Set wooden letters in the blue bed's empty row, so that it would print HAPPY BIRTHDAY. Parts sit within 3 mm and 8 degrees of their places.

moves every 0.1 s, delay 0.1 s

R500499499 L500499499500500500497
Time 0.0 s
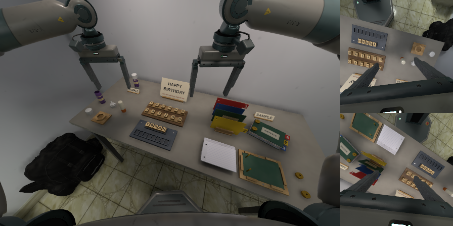C548 R536576339500600500400500498128e617522316 L432582360500600500400500498128e366526307

R503498497 L502500500500495500500
R508497494 L505500501500488500492
R518493489 L510502503500476500500
R530490484 L517504506500464500492
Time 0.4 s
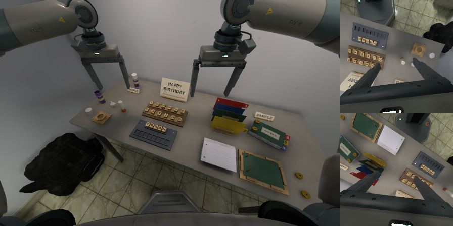C548 R537576338500600500400500498128e617522315 L432582360500600500400500491117e367526307

R541486478 L522506508500456500500
R549484474 L525508510500451500491e521494515
R550484472e540502462 L525509511500450500500
R549484473 L525509511501449500492
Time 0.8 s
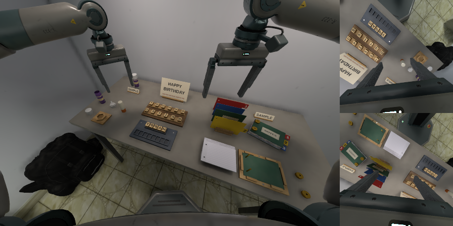C548 R549572332500600500400500498128e626523308 L439584363500600499415500448100e371525311

R541486476 L525510510501448500500
R532489481 L524511510501448500492
R520493487 L524512511500448500500
R511496493 L523512511500449500492
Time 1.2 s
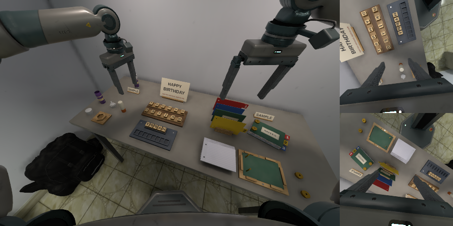C548 R561568325500600500400500498128e637524297 L446588367500600500455500411084e377523315

L523513510500448500500e524497514
L523513510500448500491e523496512
L523514509501448500500e523497512
L522514509501449500492e523499512
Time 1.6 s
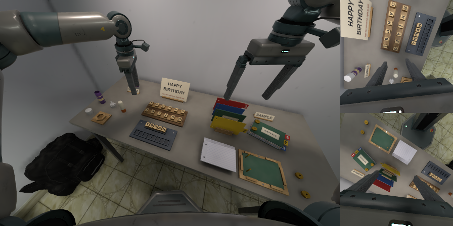C548 R564568324500600500400500498128e639525294 L454592370500600499509499400067e384522319

L522515509501449500500e523500512
L521516510501448500492e523501512
L520517509501448500500e523501511
L520518509501448500492e523502511
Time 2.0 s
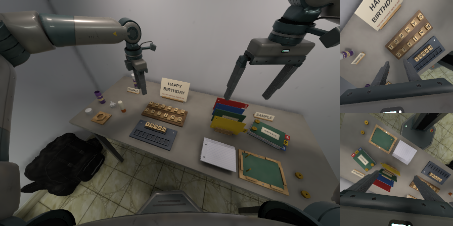C548 R564567324500600500400500498128e639525294 L461597373499600500560500420051e391522323

L519519508501448499500e521503510
L519519508500449499494e522503510
L517521507500449499500
L516521507500449500500
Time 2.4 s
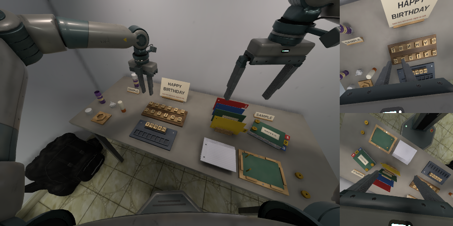C548 R564567324500600500400500498128e639525294 L467603376500600500593500463037e398522326

L515523506501448500500
L514523506501448500500
L513524505501448500500
L512524505500448500500
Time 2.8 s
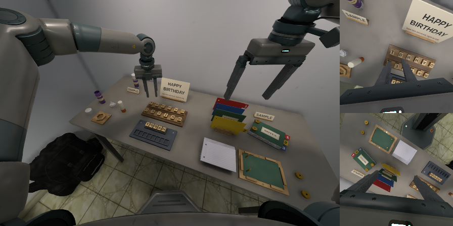C548 R563567324500600500400500498128e639525294 L472610378500600500598500518037e404523328

L510525505500448500500
L509526504500448500500
L508526503500450500500e517507506
L506525502501454500500
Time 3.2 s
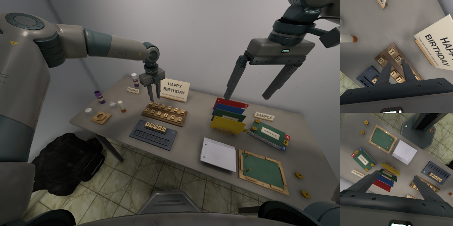C548 R563567324500600500400500498128e639525294 L475619380500600499574500567037e409525331

L504521501501461500500
L502515501501471500500
L501508500500481500500
hold
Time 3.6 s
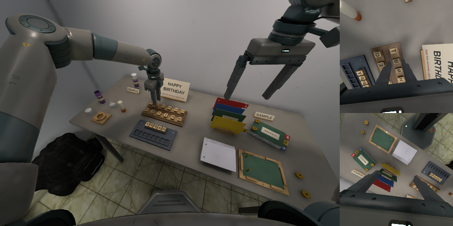C548 R563567324500600500400500498128e639525294 L477625381500600500542500591037e413526332

hold
hold
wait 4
R498498498 L498499498
hold
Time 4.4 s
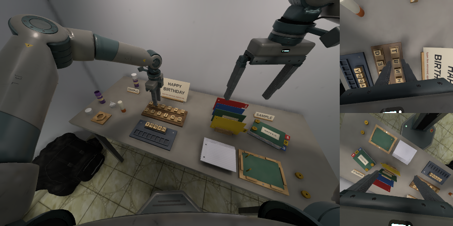C548 R563567324500600500400500498128e639525294 L477626381500600500536500593037e414527332

hold
R498498498 L499498498
hold
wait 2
L499508499
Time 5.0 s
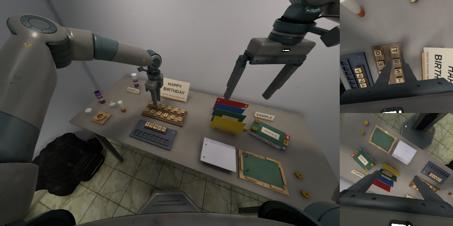C548 R563567323500600500400500498128e638524294 L477625380500600500536500593037e414526332

L499517500
L499519500
L499515500
L499508500
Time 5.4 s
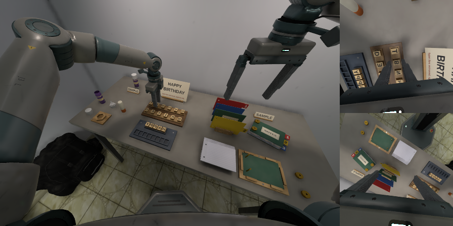C548 R563567323500600500400500498128e638524294 L477629380500600499536501593037e414529333

L499503499501500500480
L499501499
hold
hold
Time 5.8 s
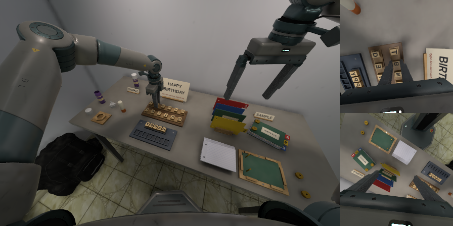C548 R563567323500600500400500498128e638524294 L477631381500600500536500593025e414530333

L499499499
L499493499
L499485498500501500500
L501476493500511499500
L503471485500524499500
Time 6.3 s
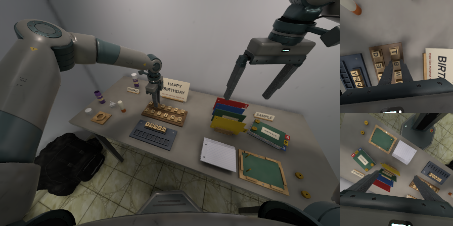C548 R563567323500600500400500498128e638524294 L477629381500600500537500593025e414529333

L507475471500543500500
L509481458500559500500
L511489449500570500500e488493495
L512494445499575500500
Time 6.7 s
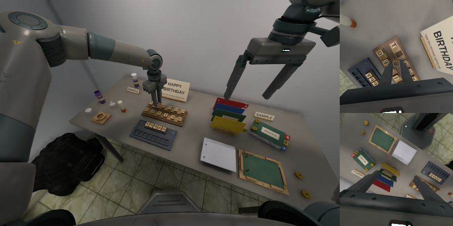C548 R563567323500600500400500498128e638524294 L479622372500600501574500567025e411525331

L513497443499576500500
L513498443499577500500
L513499443499577500500
L513499442499577500500e499504501
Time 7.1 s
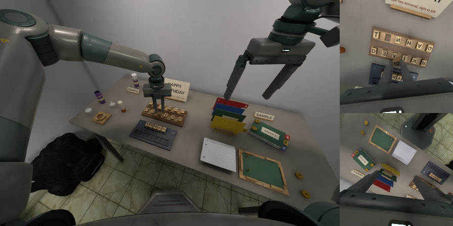C548 R563567323500600500400500498128e638524294 L483621355500600500600500492025e407524330

L513499442499577500500e503504502
L513499442500577500500e505503502
L513499442499577500500e507503503
L513500443499576500500e510503504
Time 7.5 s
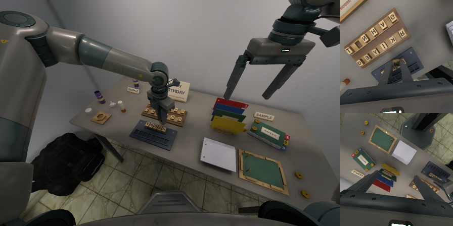C548 R563567323500600500400500498128e638524294 L487621337500600501562501421025e407524330

L512501446499572500500
L511503450499566500500
L508507460499553500500
L506511472499539499500
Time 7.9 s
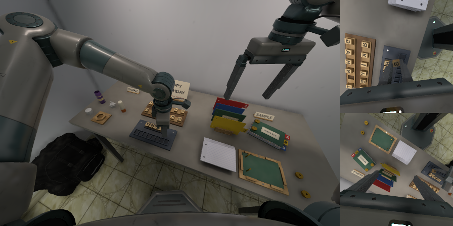C548 R563567323500600500400500498128e638524295 L491622321500600500490500400025e411525331

L502516484499523500500
L501517492
L499513496500504500500
L499508498
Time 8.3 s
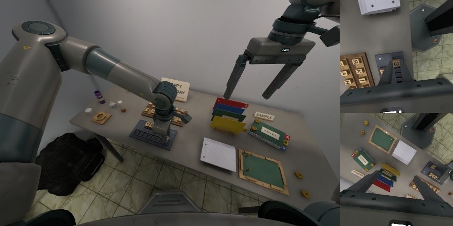C548 R563567324500600500400500498128e638524295 L492626316500600500464499407025e414529333

Le501499500
hold
hold
hold
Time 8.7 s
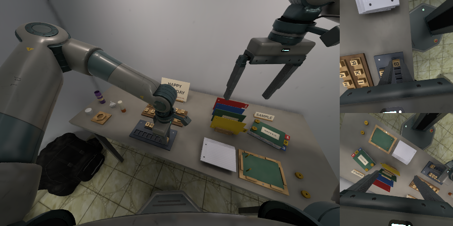C548 R563567323500600500400500498128e638524295 L492628316500600500464500407025e415530333

L500501500
L500504500
L499506500
L499508500
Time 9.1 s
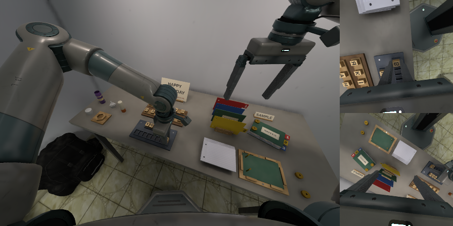C548 R563567323500600500400500498128e638524295 L492629316500600500464500407025e415530333

L499508500
L499507499
L499505499
hold
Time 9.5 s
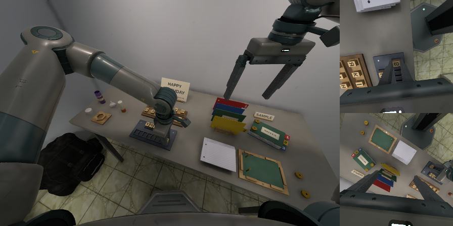C548 R563567324500600500400500498128e638524295 L492631316500600500464500407025e415532334

hold
hold
L499501499500500500512
L499499499
L500492499
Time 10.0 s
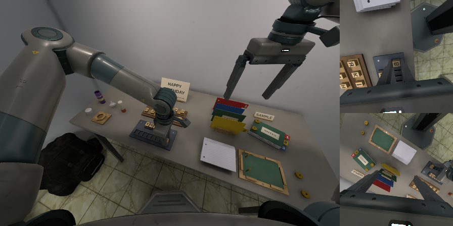C548 R563567324500600500400500498128e638524295 L492632316500600500464500407037e415532334

L500484500
L499478506
L498475514
L498479530
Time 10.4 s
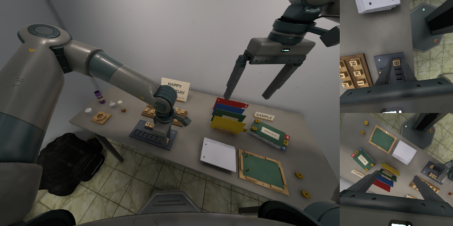C548 R563567323500600500400500498128e638524295 L492628316500600500464500407037e415530333

L498485543
L497492553
L496496558e494505500
L496498560
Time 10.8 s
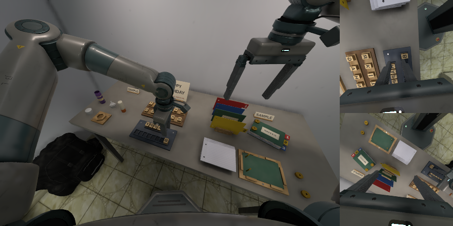C548 R563567324500600500400500498128e638524295 L492623328500600500464499407037e411529332

L497499560
L497501558
L497502553
L497505541
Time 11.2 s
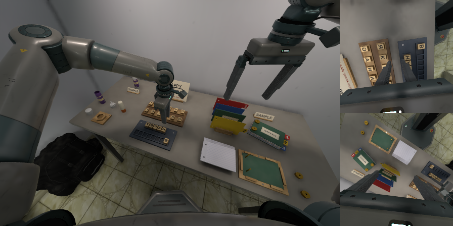C548 R563567323500600500400500498128e638524294 L491623346500600499464499407037e411531333

L497508528
L498507515
hold
hold
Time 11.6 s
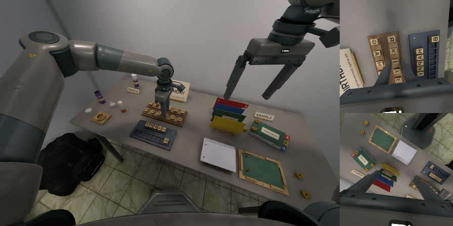C548 R563567323500600500400500498128e638524294 L491625357500600499464499407037e412535333

hold
hold
L499509499
L499517499
L499520499
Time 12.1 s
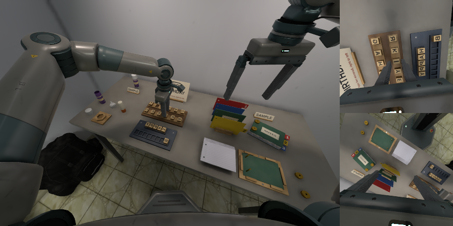C548 R563567323500600500400500498128e638524294 L491626358500600500464500407037e413535334

L500515500
L500508500
hold
hold
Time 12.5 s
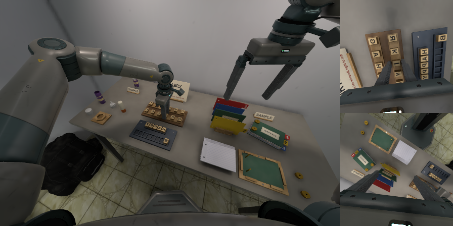C548 R563567323500600500400500498128e638524294 L491632358500600500464500407037e413539334

hold
L499499499500500500480
hold
L499499499
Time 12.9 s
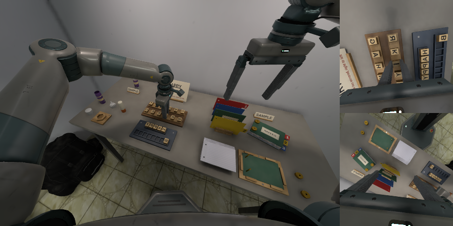C548 R563567323500600500400500498128e638524294 L491632358500600500464500407025e413539334

hold
L499495499
L499488499e501493499
L499480494e498486497
L498474486
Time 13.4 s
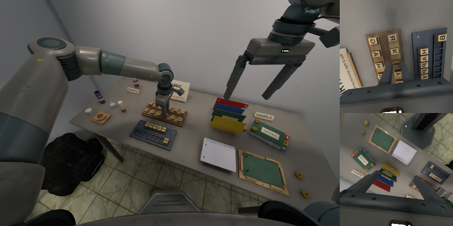C548 R563567323500600500400500498128e638524294 L491630358500600500464500407025e413538334

L496473471
L494478453
L492485438
L491492429e487485493
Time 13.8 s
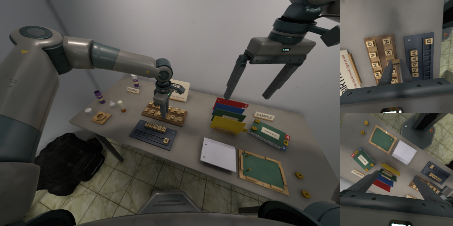C548 R563567323500600500400500498128e638524294 L490623349500600500464500407025e410532332

L491497427e491488495
L491500429e495490496
L492505439
L494509455
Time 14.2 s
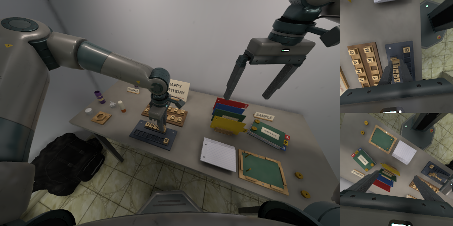C548 R563567323500600500400500498128e638524295 L487622328500600501464501407025e407527331

L496514471
L498518484
L499516492
L499511497
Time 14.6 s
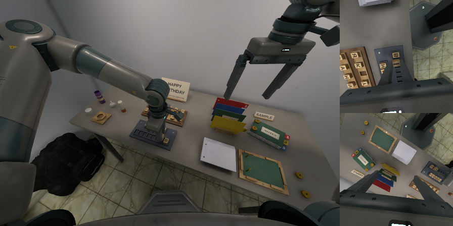C548 R563567324500600500400500498128e638524295 L486626319500600500464500407025e408528331

hold
hold
hold
R499499499
hold
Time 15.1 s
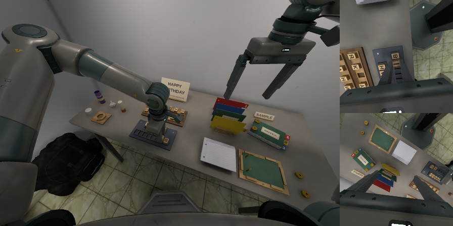C548 R563567324500600500400500498128e638524295 L486628318500600500464500407025e408530332

L499500499
L499502499
L499504498
L500506499
L500507499
L500508499
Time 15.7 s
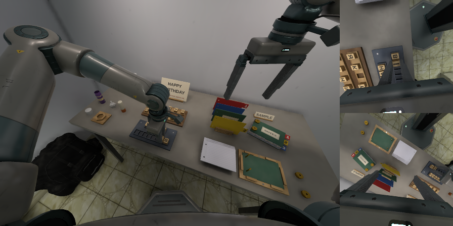C548 R563567324500600500400500498128e638524295 L486629318500600500464500407025e408531332

L499506499
L499504499
hold
hold
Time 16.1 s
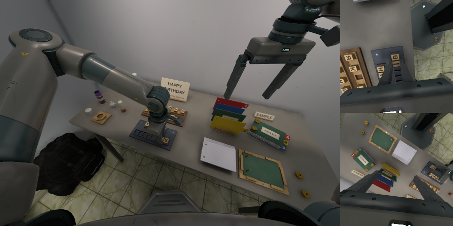C548 R563567324500600500400500498128e638524295 L486631318500600500464500407025e409533332

hold
hold
L499500499500500500512
L499498499
L499492499
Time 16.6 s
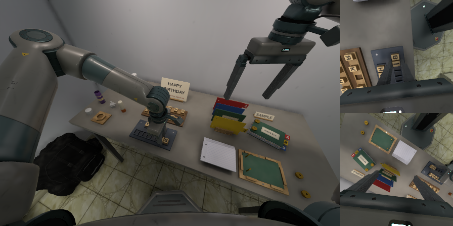C548 R563567324500600500400500498128e638524295 L486632318500600500464500407037e409533332

L500484500500498500500
L502478502500489500500e500482496
L505476506500476500500
L510479513501457500500
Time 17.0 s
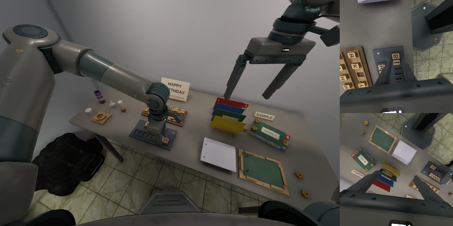C548 R563567324500600500400500498128e638524295 L486627319500600500469500405037e408531332

L515485519500441500500
L518491523500430500500e516491502
L520496526500426500500
L521498527501424500500
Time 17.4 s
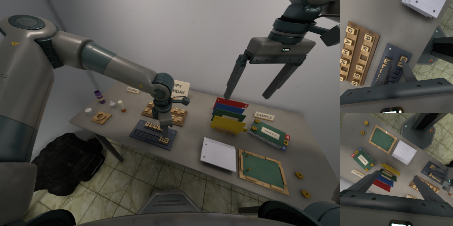C548 R563567324500600500400500498128e638524295 L491623325500600499529499404037e411526331

L521499527501423500500
L521499527501423500500e523495503
L520499527501422500500e524493502
L520499527501423500500e525493502
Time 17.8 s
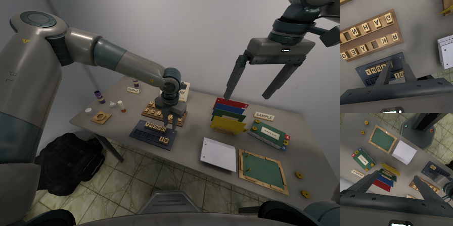C548 R563567324500600500400500498128e638524295 L498623333500600499590500456037e418525332

L521499527501423500500e526492501
L521499527501423500500
L521499527501423500500
L520500526501427500500
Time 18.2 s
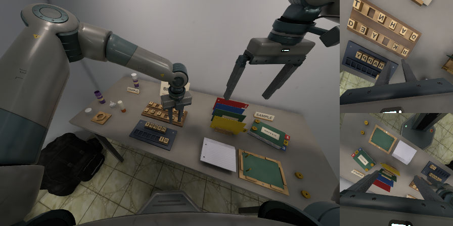C548 R563567323500600500400500498128e638524295 L505623342500600499593501536037e426522333

L518502523501434500500
L514505518501447500500
L509508513501462500500
L505507507500477499500
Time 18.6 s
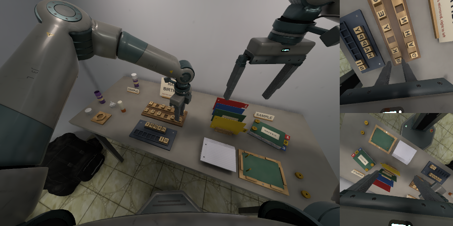C548 R563567323500600500400500498128e638524295 L510624349499600500549501587037e434521333

hold
hold
hold
hold
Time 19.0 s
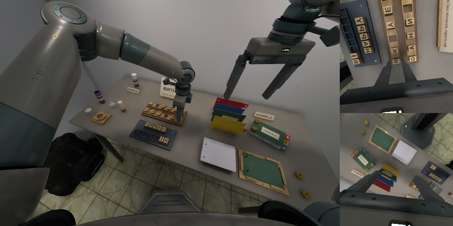C548 R563567323500600500400500498128e638524295 L511626350500600499536500593037e436522333

hold
L499508498
L499516498
L499518498
L499514499
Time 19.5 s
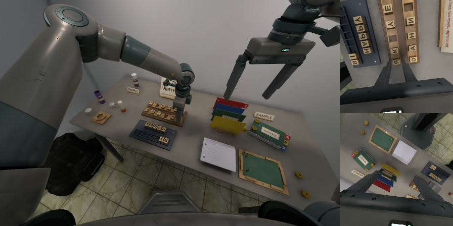C548 R563567323500600500400500498128e638524295 L511628350500600499536500593037e436523333

L499508499
L499504499501500500480
hold
hold
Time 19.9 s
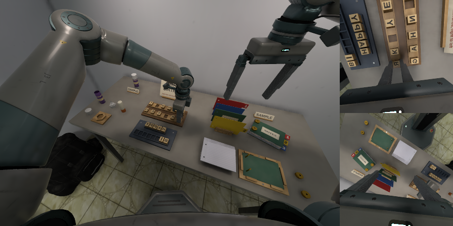C548 R563567323500600500400500498128e638524295 L511631350500600500536500593025e437525334

hold
L499499499
L499493499
L499485499500502500500
L496476496500511500500
L493472492500524500500
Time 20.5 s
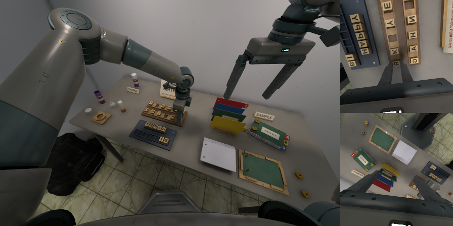C548 R563567323500600500400500498128e638524294 L511630350500600500537500593025e436524333

L486475486500543500500
L480481481500559500500
L476488477500569500500e470502499
L473494474500574500500e469505499
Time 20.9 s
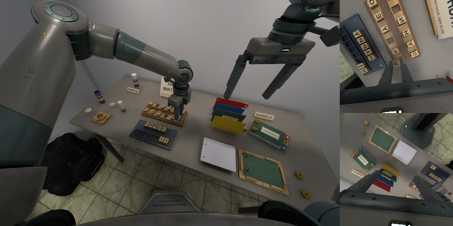C548 R563567323500600500400500498128e638524295 L508623347500600500568500574025e431521333

L473497473500576500500
L473499473500577500500
L473499473499578500500
L472499473500578500500e470510497
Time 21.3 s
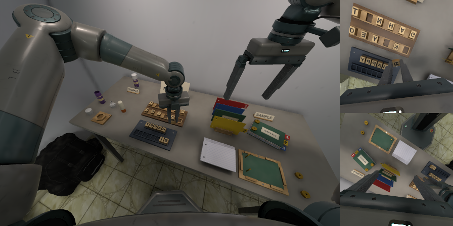C548 R563567323500600500400500498128e638524294 L500621339500600501600500503025e421522332

L472500473500577500500e471508496
L472499473500577500500e472507495
L472499473500577501500e473508495
L473499473500577501500e474509495
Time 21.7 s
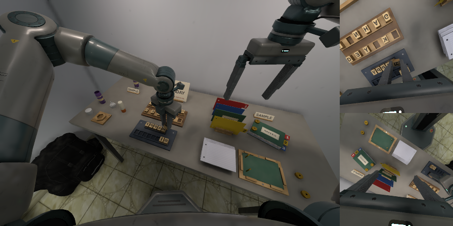C548 R563567323500600500400500498128e638524294 L492622331500600500570500428025e411525331

L474501474500573500500e475508494
L476503476499566500500e478509495
L481508481499553500500e483511497
L487512486499538500500e490511499
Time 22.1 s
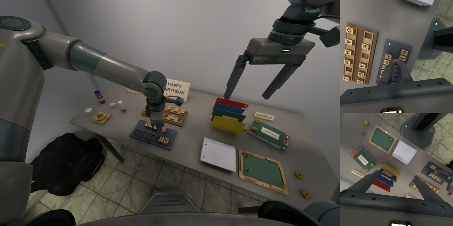C548 R563567324500600500400500498128e638524294 L484622324500600501498501400025e403527329

L492516492500523500500e496512501
L496517496e500514503
L498513498
hold
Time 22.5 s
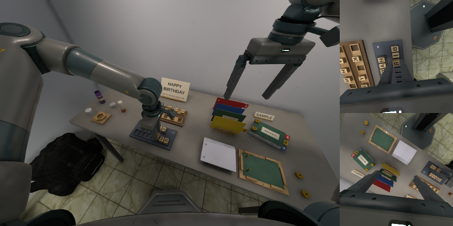C548 R563567324500600500400500498128e638524294 L480626321500600500465500406025e401530329

hold
hold
hold
L499501499
L499504499
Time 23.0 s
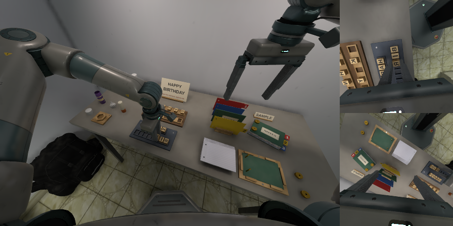C548 R563567324500600500400500498128e639525295 L480629321500600500464500407025e401532330

L499506499
L499508499
L499508499
L499507499
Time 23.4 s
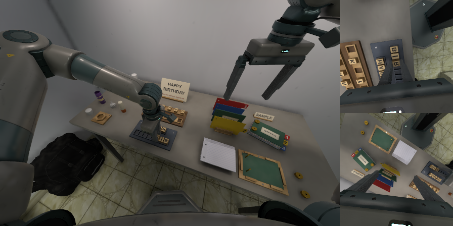C548 R563567324500600500400500498128e639525294 L480630321500600500464500407025e401533330

L500505499
hold
hold
hold
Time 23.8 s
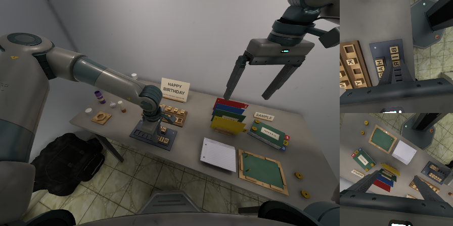C548 R563567324500600500400500498128e639525295 L480632321500600500464500407025e402535331

L499501499500500500512
L499499499
L499492499
L499484500
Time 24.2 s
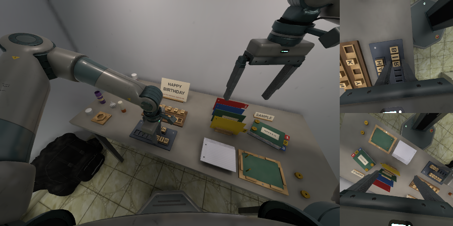C548 R563568324500600500400500498128e639525294 L480632321500600500464500407037e402535331

L497478507
L495476518
L491479536
L487485554e485495493
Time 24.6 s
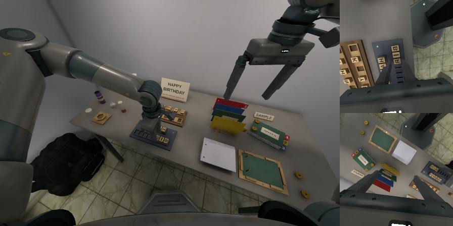C548 R563567324500600500400500498128e639525295 L480627322500600500464500407037e400532330

L484491566e488501495
L482496573e490505497
L482498575
L481499575
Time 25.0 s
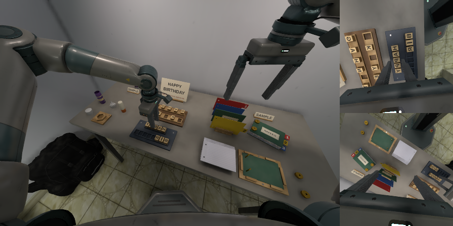C548 R563567324500600500400500498128e639524294 L476623341500600500464500407037e396531328

L482499575
L482499575
L483501572
L484503566e519515510
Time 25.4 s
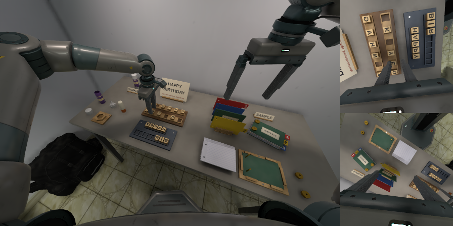C548 R563567323500600500400500498128e639524294 L471623364500600499464499407037e397534329

L487506552e517512508
L491508535
L495507519
hold
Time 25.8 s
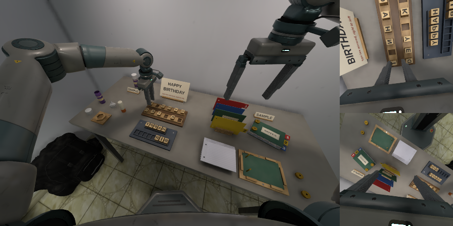C548 R563567323500600500400500498128e639524294 L467624382500600499464499407037e401538331

hold
hold
hold
L499509499
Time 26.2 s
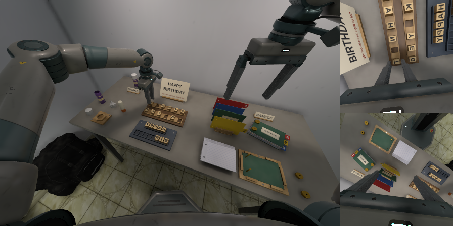C548 R563567323500600500400500498128e639524294 L467626384500600500464500407037e402539331

L499517499
L499519499
L499514500
L499508500
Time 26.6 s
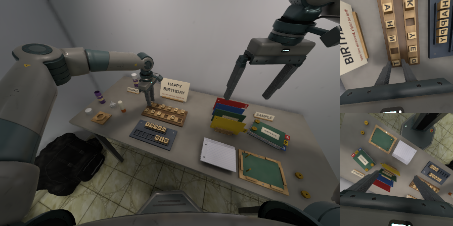C548 R563567323500600500400500498128e639524294 L467630384500600500464500407037e402541332

hold
hold
hold
L499499499500500500480
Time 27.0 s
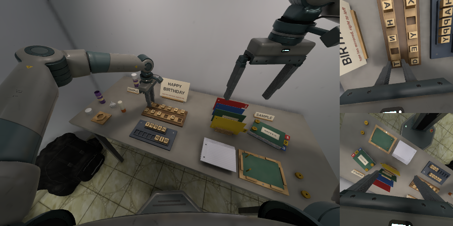C548 R563567323500600500400500498128e639524294 L466632385500600500464500407037e403543332

hold
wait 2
L500498499
L500492499
L500484497
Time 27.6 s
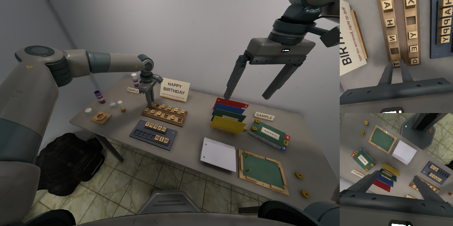C548 R563567323500600500400500498128e639524294 L466632385500600500464500407025e403543332

L500476490
L501472480
L504475463
L507481446e483480490
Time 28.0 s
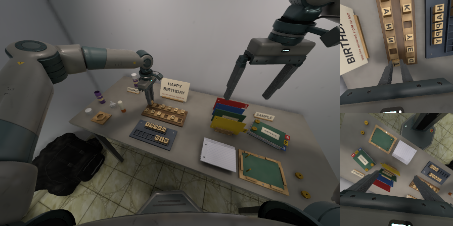C548 R563567323500600500400500498128e639524294 L467625381500600501465500407025e401539331

L509489434
L509494428
L509497425
L509499424
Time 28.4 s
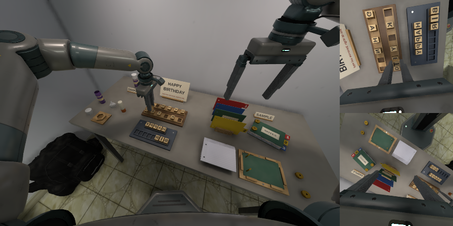C548 R563567323500600500400500498128e639524294 L470621363500600501464501407025e395533328

L510499424e493490495
L510500425e498490497
L509501427e502492499
L508503433e505496501
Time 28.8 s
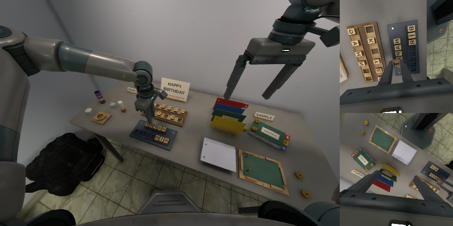C548 R563567323500600500400500498128e639524294 L473621340500600501464501407025e393530326

L506507447e506501503
L504512463e506507505
L502517479e504510505
L501518490
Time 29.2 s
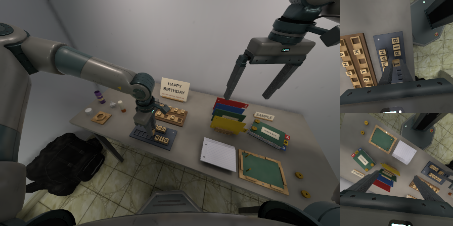C548 R563567324500600500400500498128e638524295 L474624324500600501465500407025e394529326

L500514496
hold
hold
hold
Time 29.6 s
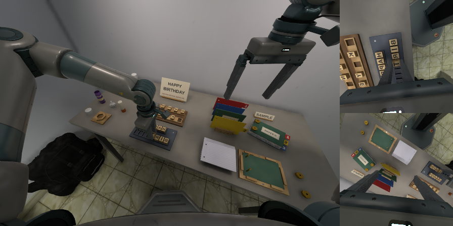C548 R563567324500600500400500498128e638524294 L475628323500600500464500407025e395531327

hold
L499501499
L499503498
L499506498
L499507498
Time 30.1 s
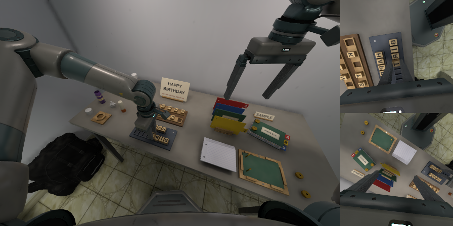C548 R563567324500600500400500498128e638524295 L475628323500600500464500407025e395532328

L499508499
L499507499
L499506499
hold
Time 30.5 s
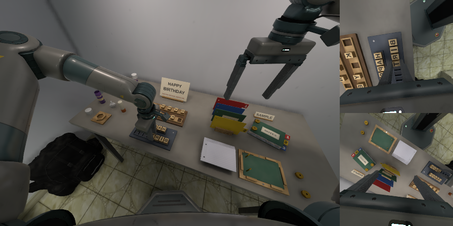C548 R563567324500600500400500498128e638524294 L475631323500600500464500407025e396534328

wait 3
L499499499500500500512
L499498499
L499492499
L500484500
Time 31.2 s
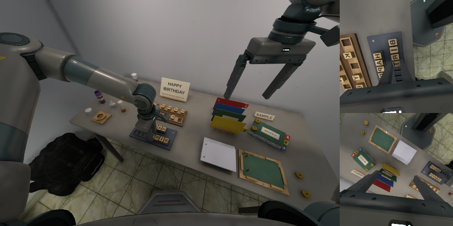C548 R563567324500600500400500498128e638524294 L475632323500600500464500407025e396534328

L503478505
L506476514
L512479529
L518485543e515493505
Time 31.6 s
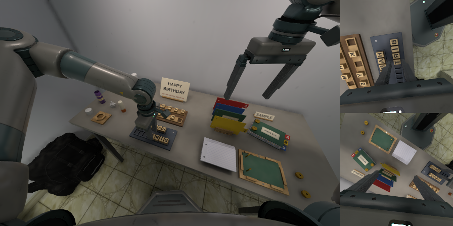C548 R563567324500600500400500498128e639524295 L475626324500600500464500407037e396531328

L522491553
L524496557
L525498558
L525499559
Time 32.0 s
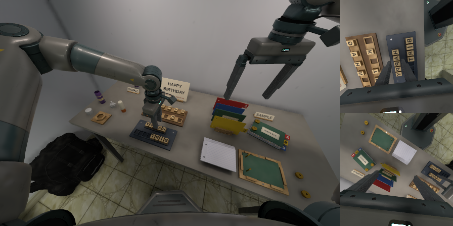C548 R563567324500600500400500498128e638524295 L482623339499600500464499407037e401530329

L525499560
L524499560
L523501557e538512511
L521503552
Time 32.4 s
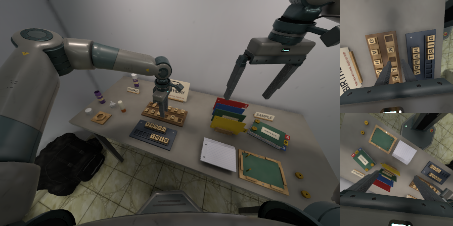C548 R563567323500600500400500498128e638524294 L490623357499600499464499407037e411533333

L516505540
L511508527
L506507515
hold
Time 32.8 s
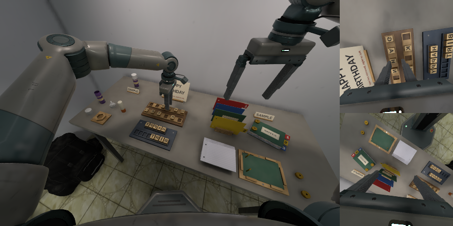C548 R563567323500600500400500498128e638524294 L495624371499600499464499407037e421537335

hold
hold
hold
L499508499
L499517499
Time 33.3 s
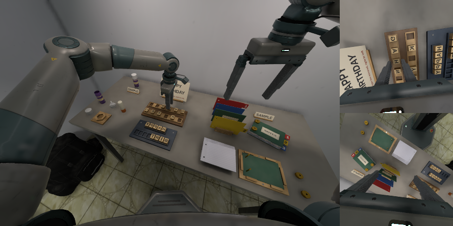C548 R563567323500600500400500498128e638524294 L497626373500600500464500407037e422538336

L499519499
L499515499
hold
L499503499
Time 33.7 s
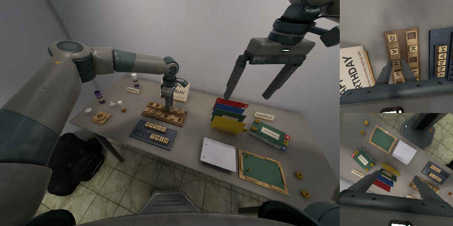C548 R563567323500600500400500498128e638524294 L496631373500600500464500407037e423541336

hold
hold
L499500499500500500480
hold
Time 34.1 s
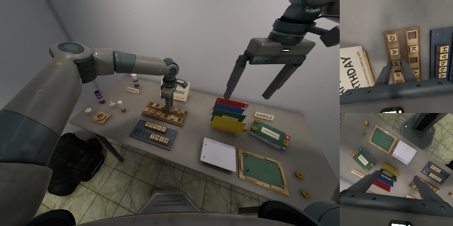C548 R563567323500600500400500498128e638524294 L496632373500600500464500407037e423542336

hold
hold
L499495499
L499488499
L497480496
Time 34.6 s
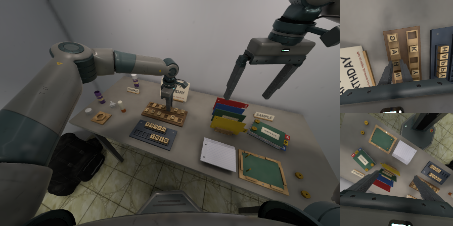C548 R563567323500600500400500498128e638524294 L496632373500600500464500407025e423542336

L494473489
L487473478
L479477464
L473485452e463481489
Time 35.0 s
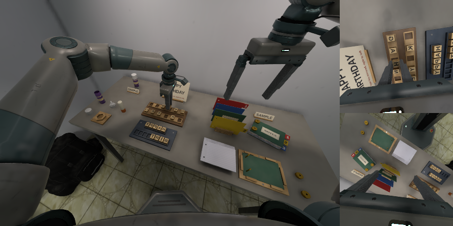C548 R563567323500600500400500498128e638524294 L495625371500600500464500407025e420537335

L469491445
L467496442
L467498441
L467499440
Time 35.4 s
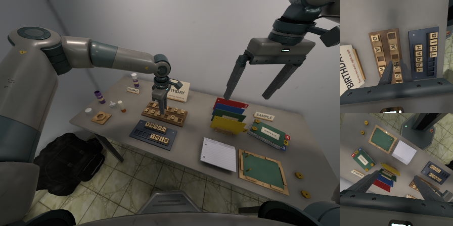C548 R563567323500600500400500498128e638524294 L487621356500600501464501407025e408531332

L466499440
L467500441e464493484
L469502444e467494485
L474505453
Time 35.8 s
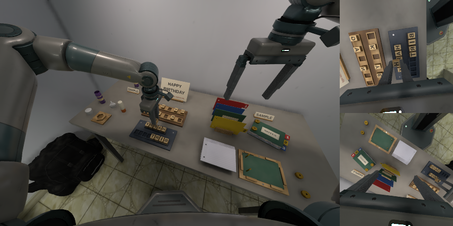C548 R563567323500600500400500498128e639524294 L476621338500600501464501407025e396529327

L481510465
L488515478
L493518488499500500500
L497516495
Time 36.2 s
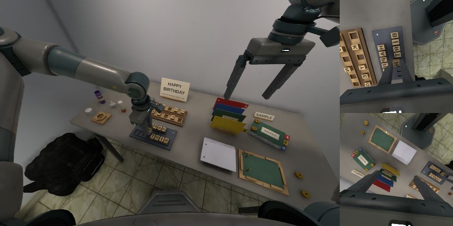C548 R563567324500600500400500498128e639524295 L470624326500600500464500407025e390529324

hold
hold
hold
hold
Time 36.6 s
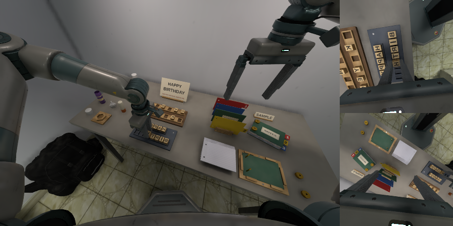C548 R563567324500600500400500498128e639524294 L469628325500600500464500407025e389532325

hold
L499501499
L500503499
L500506499
L500508499
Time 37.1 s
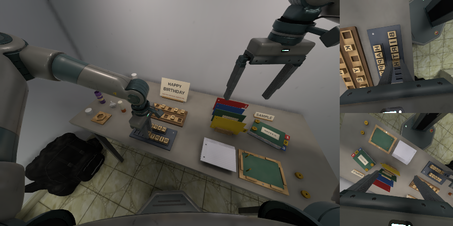C548 R563567324500600500400500498128e639524295 L469629325500600500464500407025e389533325

L499508499
L499507499
L499505499
hold
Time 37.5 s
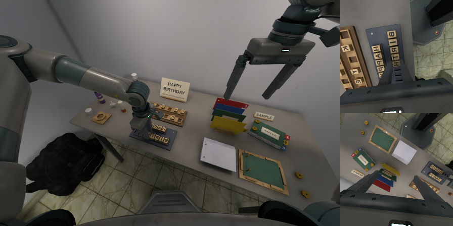C548 R563567324500600500400500498128e639524294 L469631325500600500464500407025e389535325

hold
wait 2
L500500499500500500512
L500498499
L500492499
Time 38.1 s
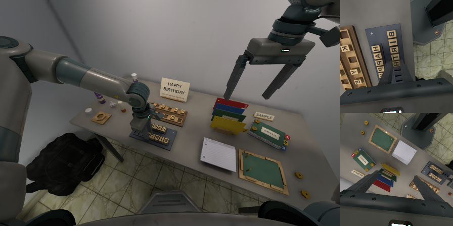C548 R563567324500600500400500498128e639524295 L469632325500600500464500407027e389535326

L499484500
L498478506
L496476515e495485494
L493479531e494488494
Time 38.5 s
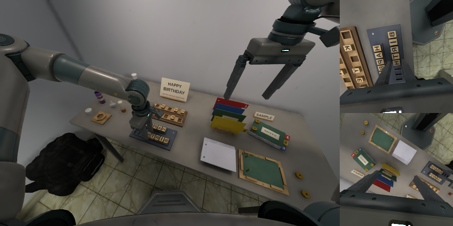C548 R563567324500600500400500498128e639524294 L469628325500600500464500407037e389533325

L491485546e495494496
L489491557e495501498
L488496562e499505501
L487498564e502508503
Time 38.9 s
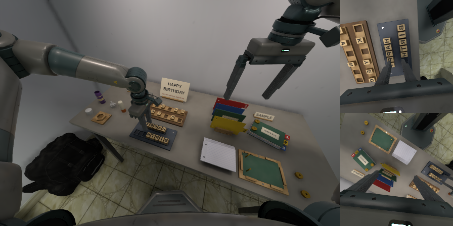C548 R563567324500600500400500498128e639524295 L467623337500600500464500407037e387530324

L487499564e506508505
L487500561
L488502556
L491506543
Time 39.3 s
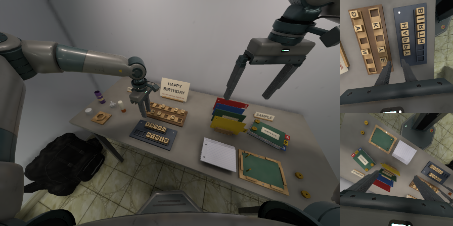C548 R563567323500600500400500498128e639524294 L463623357500600499464499407037e388532324

L494508530
L496507516
hold
L499501502
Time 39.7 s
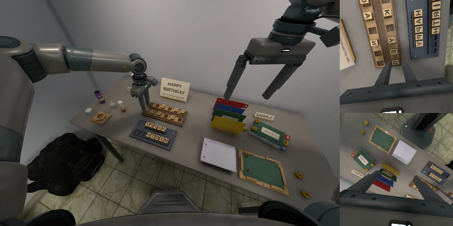C548 R563567323500600500400500498128e639524294 L461625369500600499464499407037e391536326

hold
hold
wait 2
L499509499
L499517499
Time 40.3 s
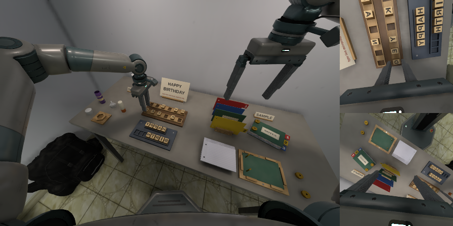C548 R563567323500600500400500498128e639524294 L461626369500600500464500407037e391536326

L499519499
L499515499
L500508499
L500503499500500500480
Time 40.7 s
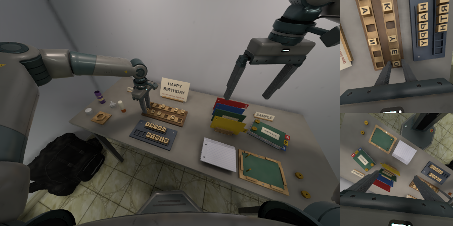C548 R563567323500600500400500498128e639524294 L461631369500600500464500407037e391539327

hold
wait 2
L499499499
L499492499
L499485498500498499500
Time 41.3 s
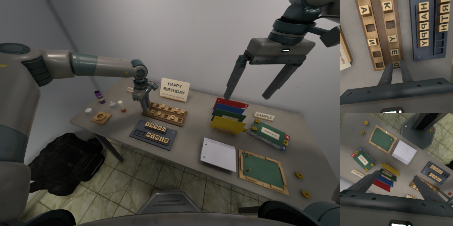C548 R563567323500600500400500498128e639524294 L461632370500600500464500407025e392539327

L500476495500489499500
L500472490500476500500e499476495
L501475482500459500500e500470494
L501481474500446500500e499471493
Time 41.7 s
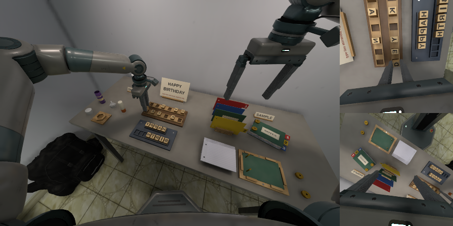C548 R563567323500600500400500498128e639524294 L461625368500600500478500402025e391536326

L501489469500437500500e496476492
L501494466500432500500
L501497466499430500500
L501498465499429500500
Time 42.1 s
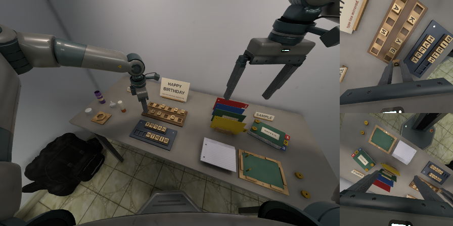C548 R563567323500600500400500498128e639524294 L462622359500600500542500409025e389527324

L501499465499430500500e498484494
L501499466500431500500e500483494
L501499466500432500500e501482494
L501499466500432500500e502484495
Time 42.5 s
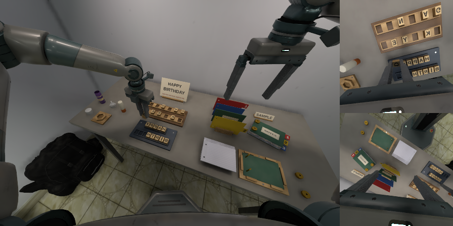C548 R563567323500600500400500498128e639524294 L462621349500600500592500462025e388522321

L501499466500432500500e503484495
L501499466499432500500e504484496
L501500466499432500500
L501500467499433500500
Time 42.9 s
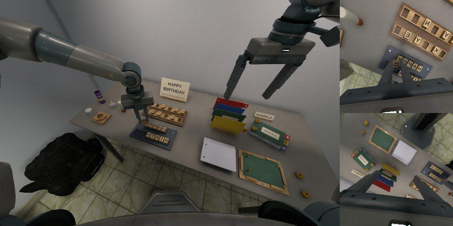C548 R563567324500600500400500498128e639524294 L463621339500600500595500533025e389516320

L501502467500435500500
L501505471500443500500e507490499
L501509478500455500500
L500514486499470500500
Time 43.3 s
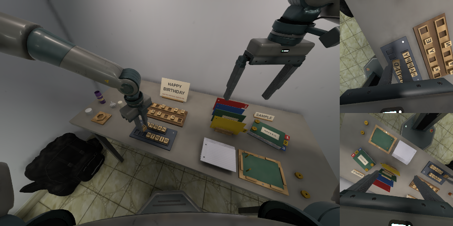C548 R563567324500600500400500498128e639524295 L463623329500600500554500584025e390512319

L500517492499483500500
L499516496
hold
hold
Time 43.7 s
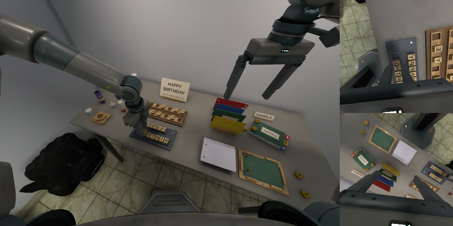C548 R563567324500600500400500498128e639524294 L463628327500600499536501593025e392514320

hold
L500500499501500500500
hold
hold
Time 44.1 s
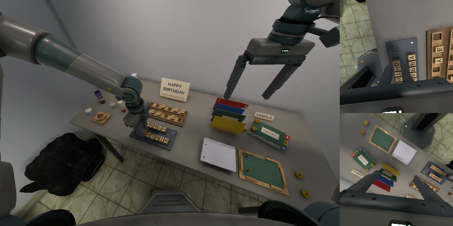C548 R563567324500600500400500498128e639524295 L463628327500600500536500593025e392514321

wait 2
L499501498
L499503498
L499506498
L500508499
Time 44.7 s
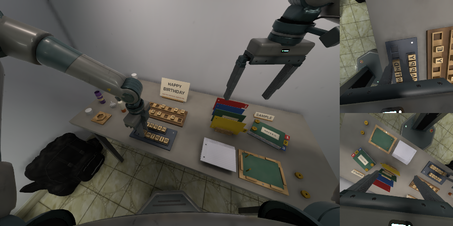C548 R563567324500600500400500498128e639524295 L463629327500600500536500593025e393514321

L500508499
L499508499
hold
hold
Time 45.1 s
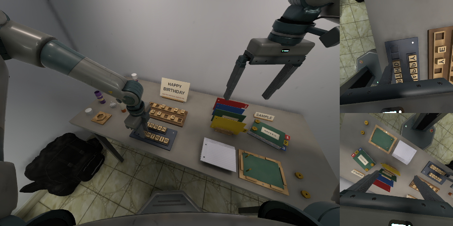C548 R563567324500600500400500498128e639524294 L463632327500600500536500593025e393516322

hold
hold
hold
L499500499500500500512
L499498499
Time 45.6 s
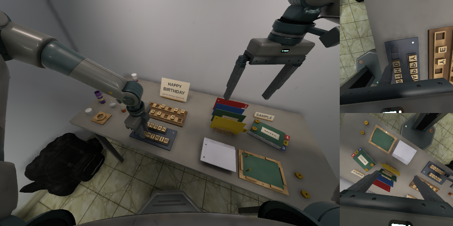C548 R563567324500600500400500498128e639524295 L463632327500600500536500593027e393517322

L500492499
L501484500
L505478504e503486495
L512476511e510486498
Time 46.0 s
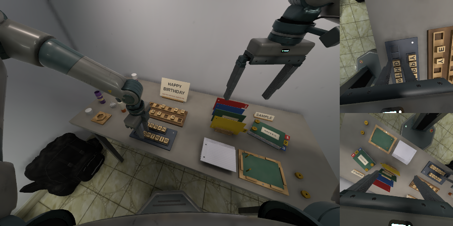C548 R563567324500600500400500498128e639524294 L463629327500600500536500593037e393516321

L525480524e522491506
L537485536e534499514
L545492544e543506519
L550496548
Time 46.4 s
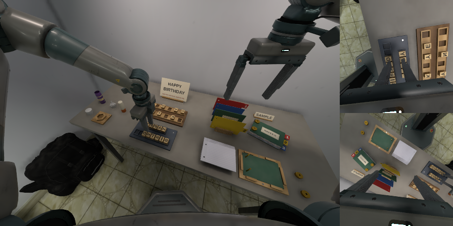C548 R563567324500600500400500498128e639524295 L471624335500600500536500593037e398512322

L551498549
L552498549
L551499549
L551499549
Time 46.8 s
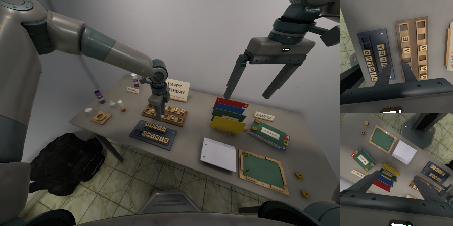C548 R563567324500600500400500498128e638524294 L487623350499600499536501593037e413515328

L548501547
L545503543
L535506533
L524508523
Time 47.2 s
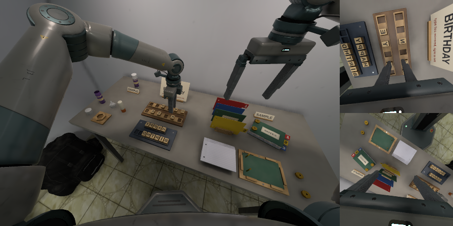C548 R563567323500600500400500498128e638524294 L502623364499600499536501593037e428522333

L512506513
hold
L501501502
hold
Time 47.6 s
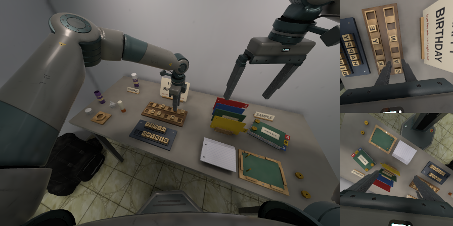C548 R563567323500600500400500498128e638524294 L507625369500600500536500593037e435526334

hold
hold
L499508499
L499516498
L499519498
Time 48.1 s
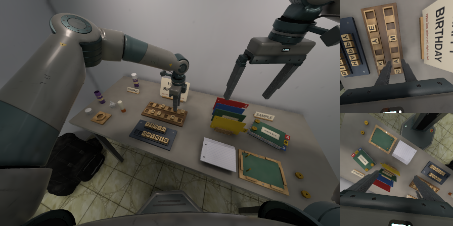C548 R563567323500600500400500498128e638524294 L507626369500600500536500593037e435527334

L499514499
L499508499
L499503499500500500480
L499501499
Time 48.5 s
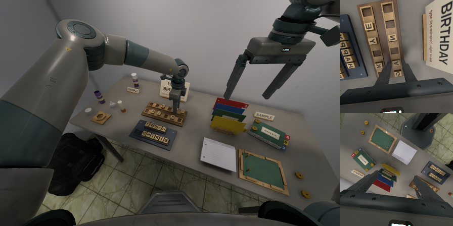C548 R563567323500600500400500498128e638524294 L507631369500600500536500593037e436530335

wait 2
L499499499
L499493499
L498485498500502500500
L494476495500511500500
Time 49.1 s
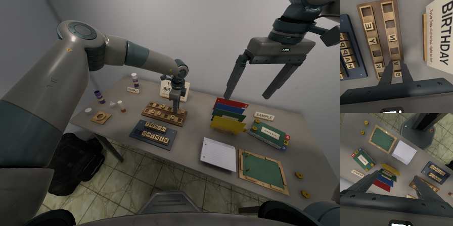C548 R563567323500600500400500498128e638524294 L507631369500600500536500593025e436530335

L489472490500524500500
L478474482500543500500
L468481474500559500500
L461489468500570500500e452496494
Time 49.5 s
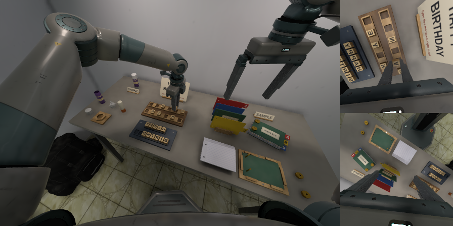C548 R563567323500600500400500498128e638524294 L504624367500600500554500584025e431526334

L458494466499575500500e450500493
L457497465499576500500e450503492
L457498464499577500500e449505490
L457499463499577500500
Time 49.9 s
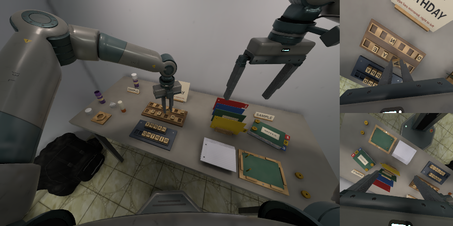C548 R563567323500600500400500498128e638524294 L492621357500600500597500523025e416525332

L456499463500577500500
L457499464500577500500
L456499464500577500500e453507483
L456499464499578501500e455506482
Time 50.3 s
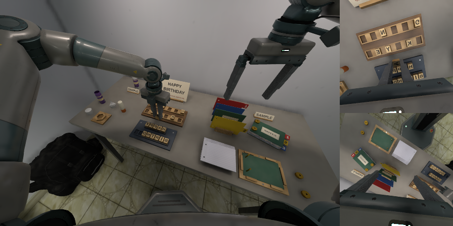C548 R563567323500600500400500498128e638524294 L479621346500600501583500444025e400526328

L457500464499577501500e455506480
L459501465499573500500e457507479
L462503468499566500500
L470507475500553500500
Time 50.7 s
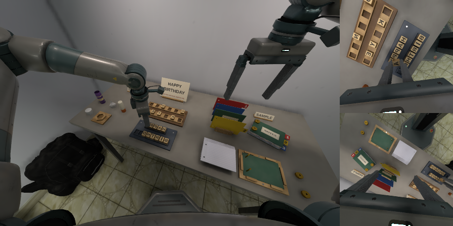C548 R563567324500600500400500498128e639524294 L466621336500600500516500401025e386528322

L479512482500538500500
L489516490500523501500
L495518495
L498513498
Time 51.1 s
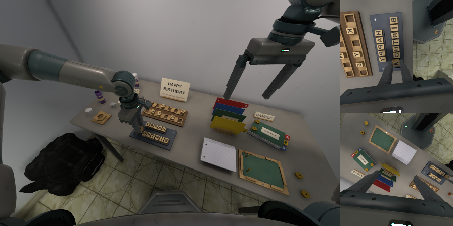C548 R563567324500600500400500498128e639524295 L458625330500600500468500405025e378532318

hold
hold
hold
hold
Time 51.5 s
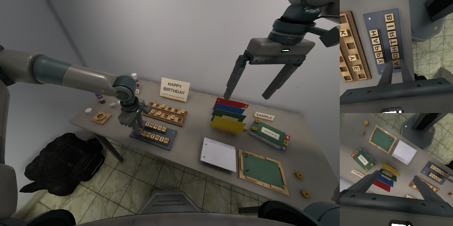C548 R563567324500600500400500498128e639524294 L458628329500600500464500407025e378534319

hold
L499502499
L499504499
L499506499
L499507499
L500508499
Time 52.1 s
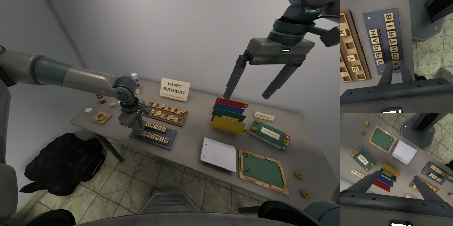C548 R563567324500600500400500498128e639524295 L457629329500600500464500407025e378535319

L500507499
L500505499
hold
hold
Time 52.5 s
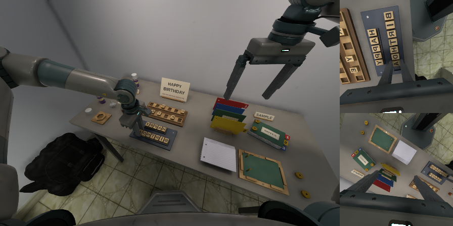C548 R563567324500600500400500498128e639524295 L457632329500600500464500407025e378536319

hold
L499501499500500499512
L499499499
L499493499e499494498
L501484500500500500500
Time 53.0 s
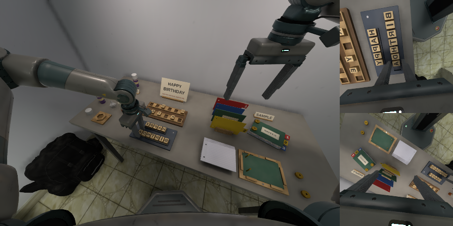C548 R563567324500600500400500498128e639524295 L457632329500600500464500407037e378537319

L505478505
L511475514
L521479530
L531485544
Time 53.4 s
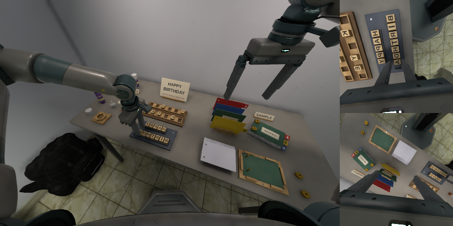C548 R563567324500600500400500498128e639524295 L459627331500600500464500407037e379533319

L538492555e544499524
L542496559
L541499558
L538502553
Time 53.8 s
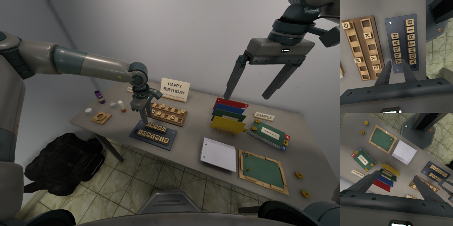C548 R563567324500600500400500498128e639524294 L469623346500600499464499407037e390531325

L529505541
L520508528
L511507515
hold
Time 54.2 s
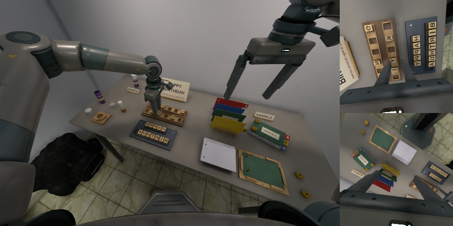C548 R563567323500600500400500498128e638524294 L479624360500600499464499407037e403534331

L501501502
hold
hold
L499509499
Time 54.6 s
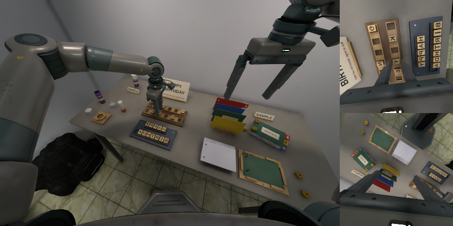C548 R563567323500600500400500498128e638524294 L481625362500600500464500407037e404535332

L499517499
L499519499
L499515500
hold
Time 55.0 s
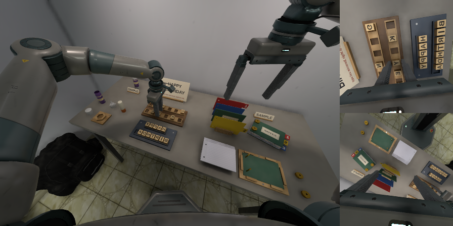C548 R563567323500600500400500498128e638524294 L481630362500600500464500407037e405538332

L499504499
hold
hold
hold
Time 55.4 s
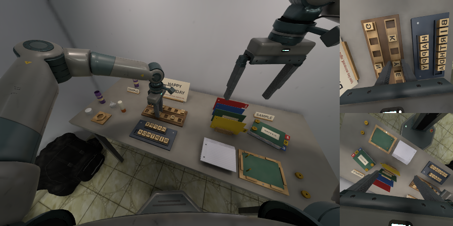C548 R563567323500600500400500498128e638524294 L481632362500600500464500407037e405539332

L499499499500500500480
hold
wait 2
L500495499
L500488499
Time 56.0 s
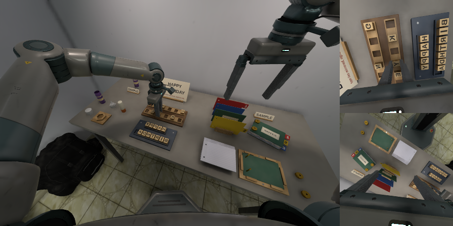C548 R563567323500600500400500498128e638524294 L481632362500600500464500407025e405539332

L497480496e497487497
L492474491
L484473482
L474478471
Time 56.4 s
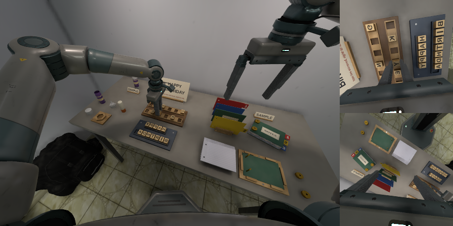C548 R563567323500600500400500498128e638524294 L480627361500600500464500407025e404536331

L465485463
L460492457
L458496455
L457498454e455494475
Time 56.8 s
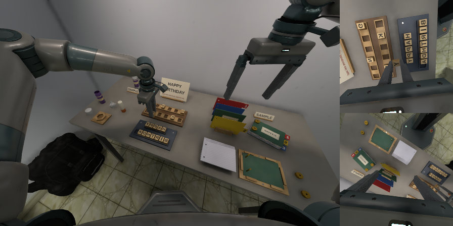C548 R563567323500600500400500498128e638524294 L471622352500600501464501407025e393532326

L458500454
L460501456
L467505463
L476509472
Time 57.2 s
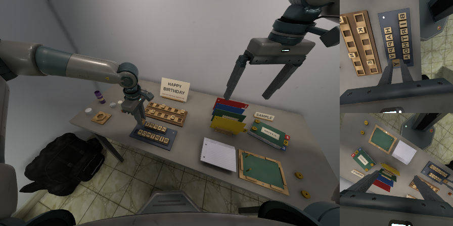C548 R563567324500600500400500498128e639524294 L458622338500600501464501407025e379530319

L485514483
L492518491
L497516496
L499510498
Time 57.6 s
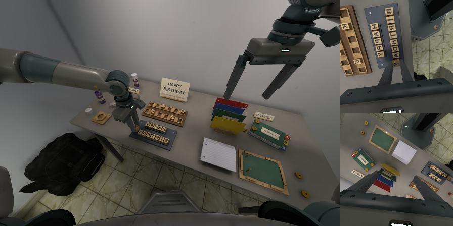C548 R563567324500600500400500498128e639524295 L452626332500600500464500407025e373533315

hold
hold
hold
hold
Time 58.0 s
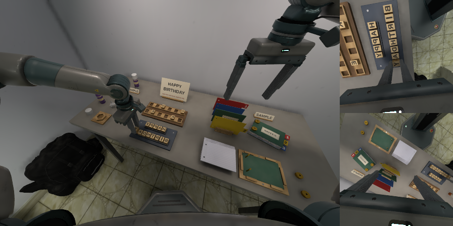C548 R563567324500600500400500498128e639524295 L452628331500600500464500407025e373534315

L499502499
L499504499
L499506499
L500507499
L500508499
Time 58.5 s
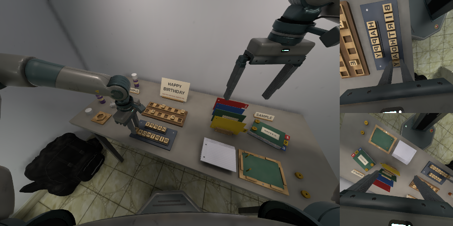C548 R563567324500600500400500498128e639524295 L452629331500600500464500407025e373535316

L500507499
L500505499
hold
hold
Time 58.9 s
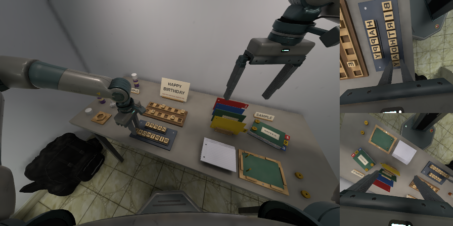C548 R563567324500600500400500498128e639524295 L452632331500600500464500407025e373537316

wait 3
L500500499
L500501499
hold
hold
L500500499500500500512
L500499499
L500492499
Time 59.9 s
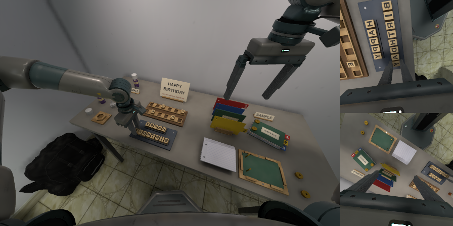C548 R563567324500600500400500498128e639524295 L452632331500600500464500407030e373537316

L500483499e499486497
L500469499
L500457499
L500447499
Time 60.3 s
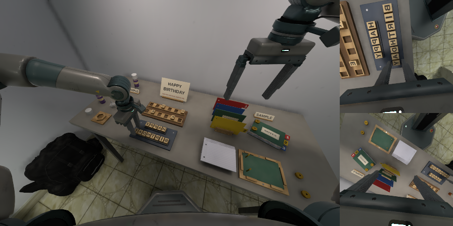C548 R563567324500600500400500498128e639524294 L452628331500600500464500407037e373534315

L500442499
L499447499e498470488
L500456499
L499471499
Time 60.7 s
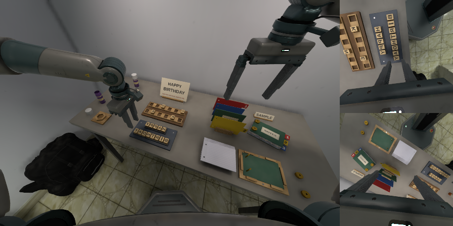C548 R563567324500600500400500498128e639524295 L452612331500600500464500407037e372525312

L500484499
hold
hold
hold
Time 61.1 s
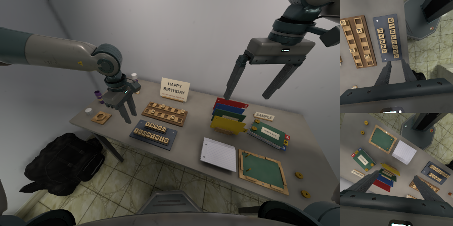C548 R563567324500600500400500498128e639524295 L452605331500600500464500407037e372520310

hold
hold
hold
hold
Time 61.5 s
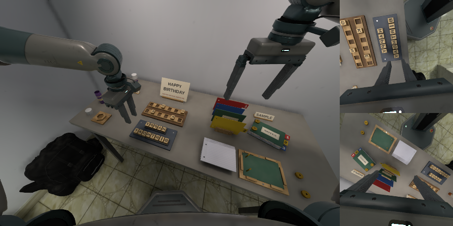C548 R563567324500600500400500498128e639524295 L452605331500600500464500407037e372520310

hold
hold
hold
hold
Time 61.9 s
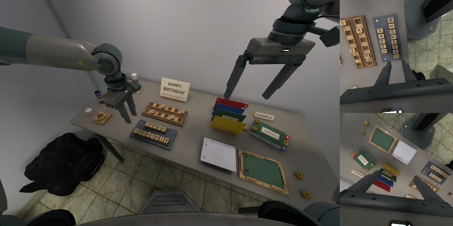C548 R563567324500600500400500498128e639524295 L452605331500600500464500407037e372520310

done
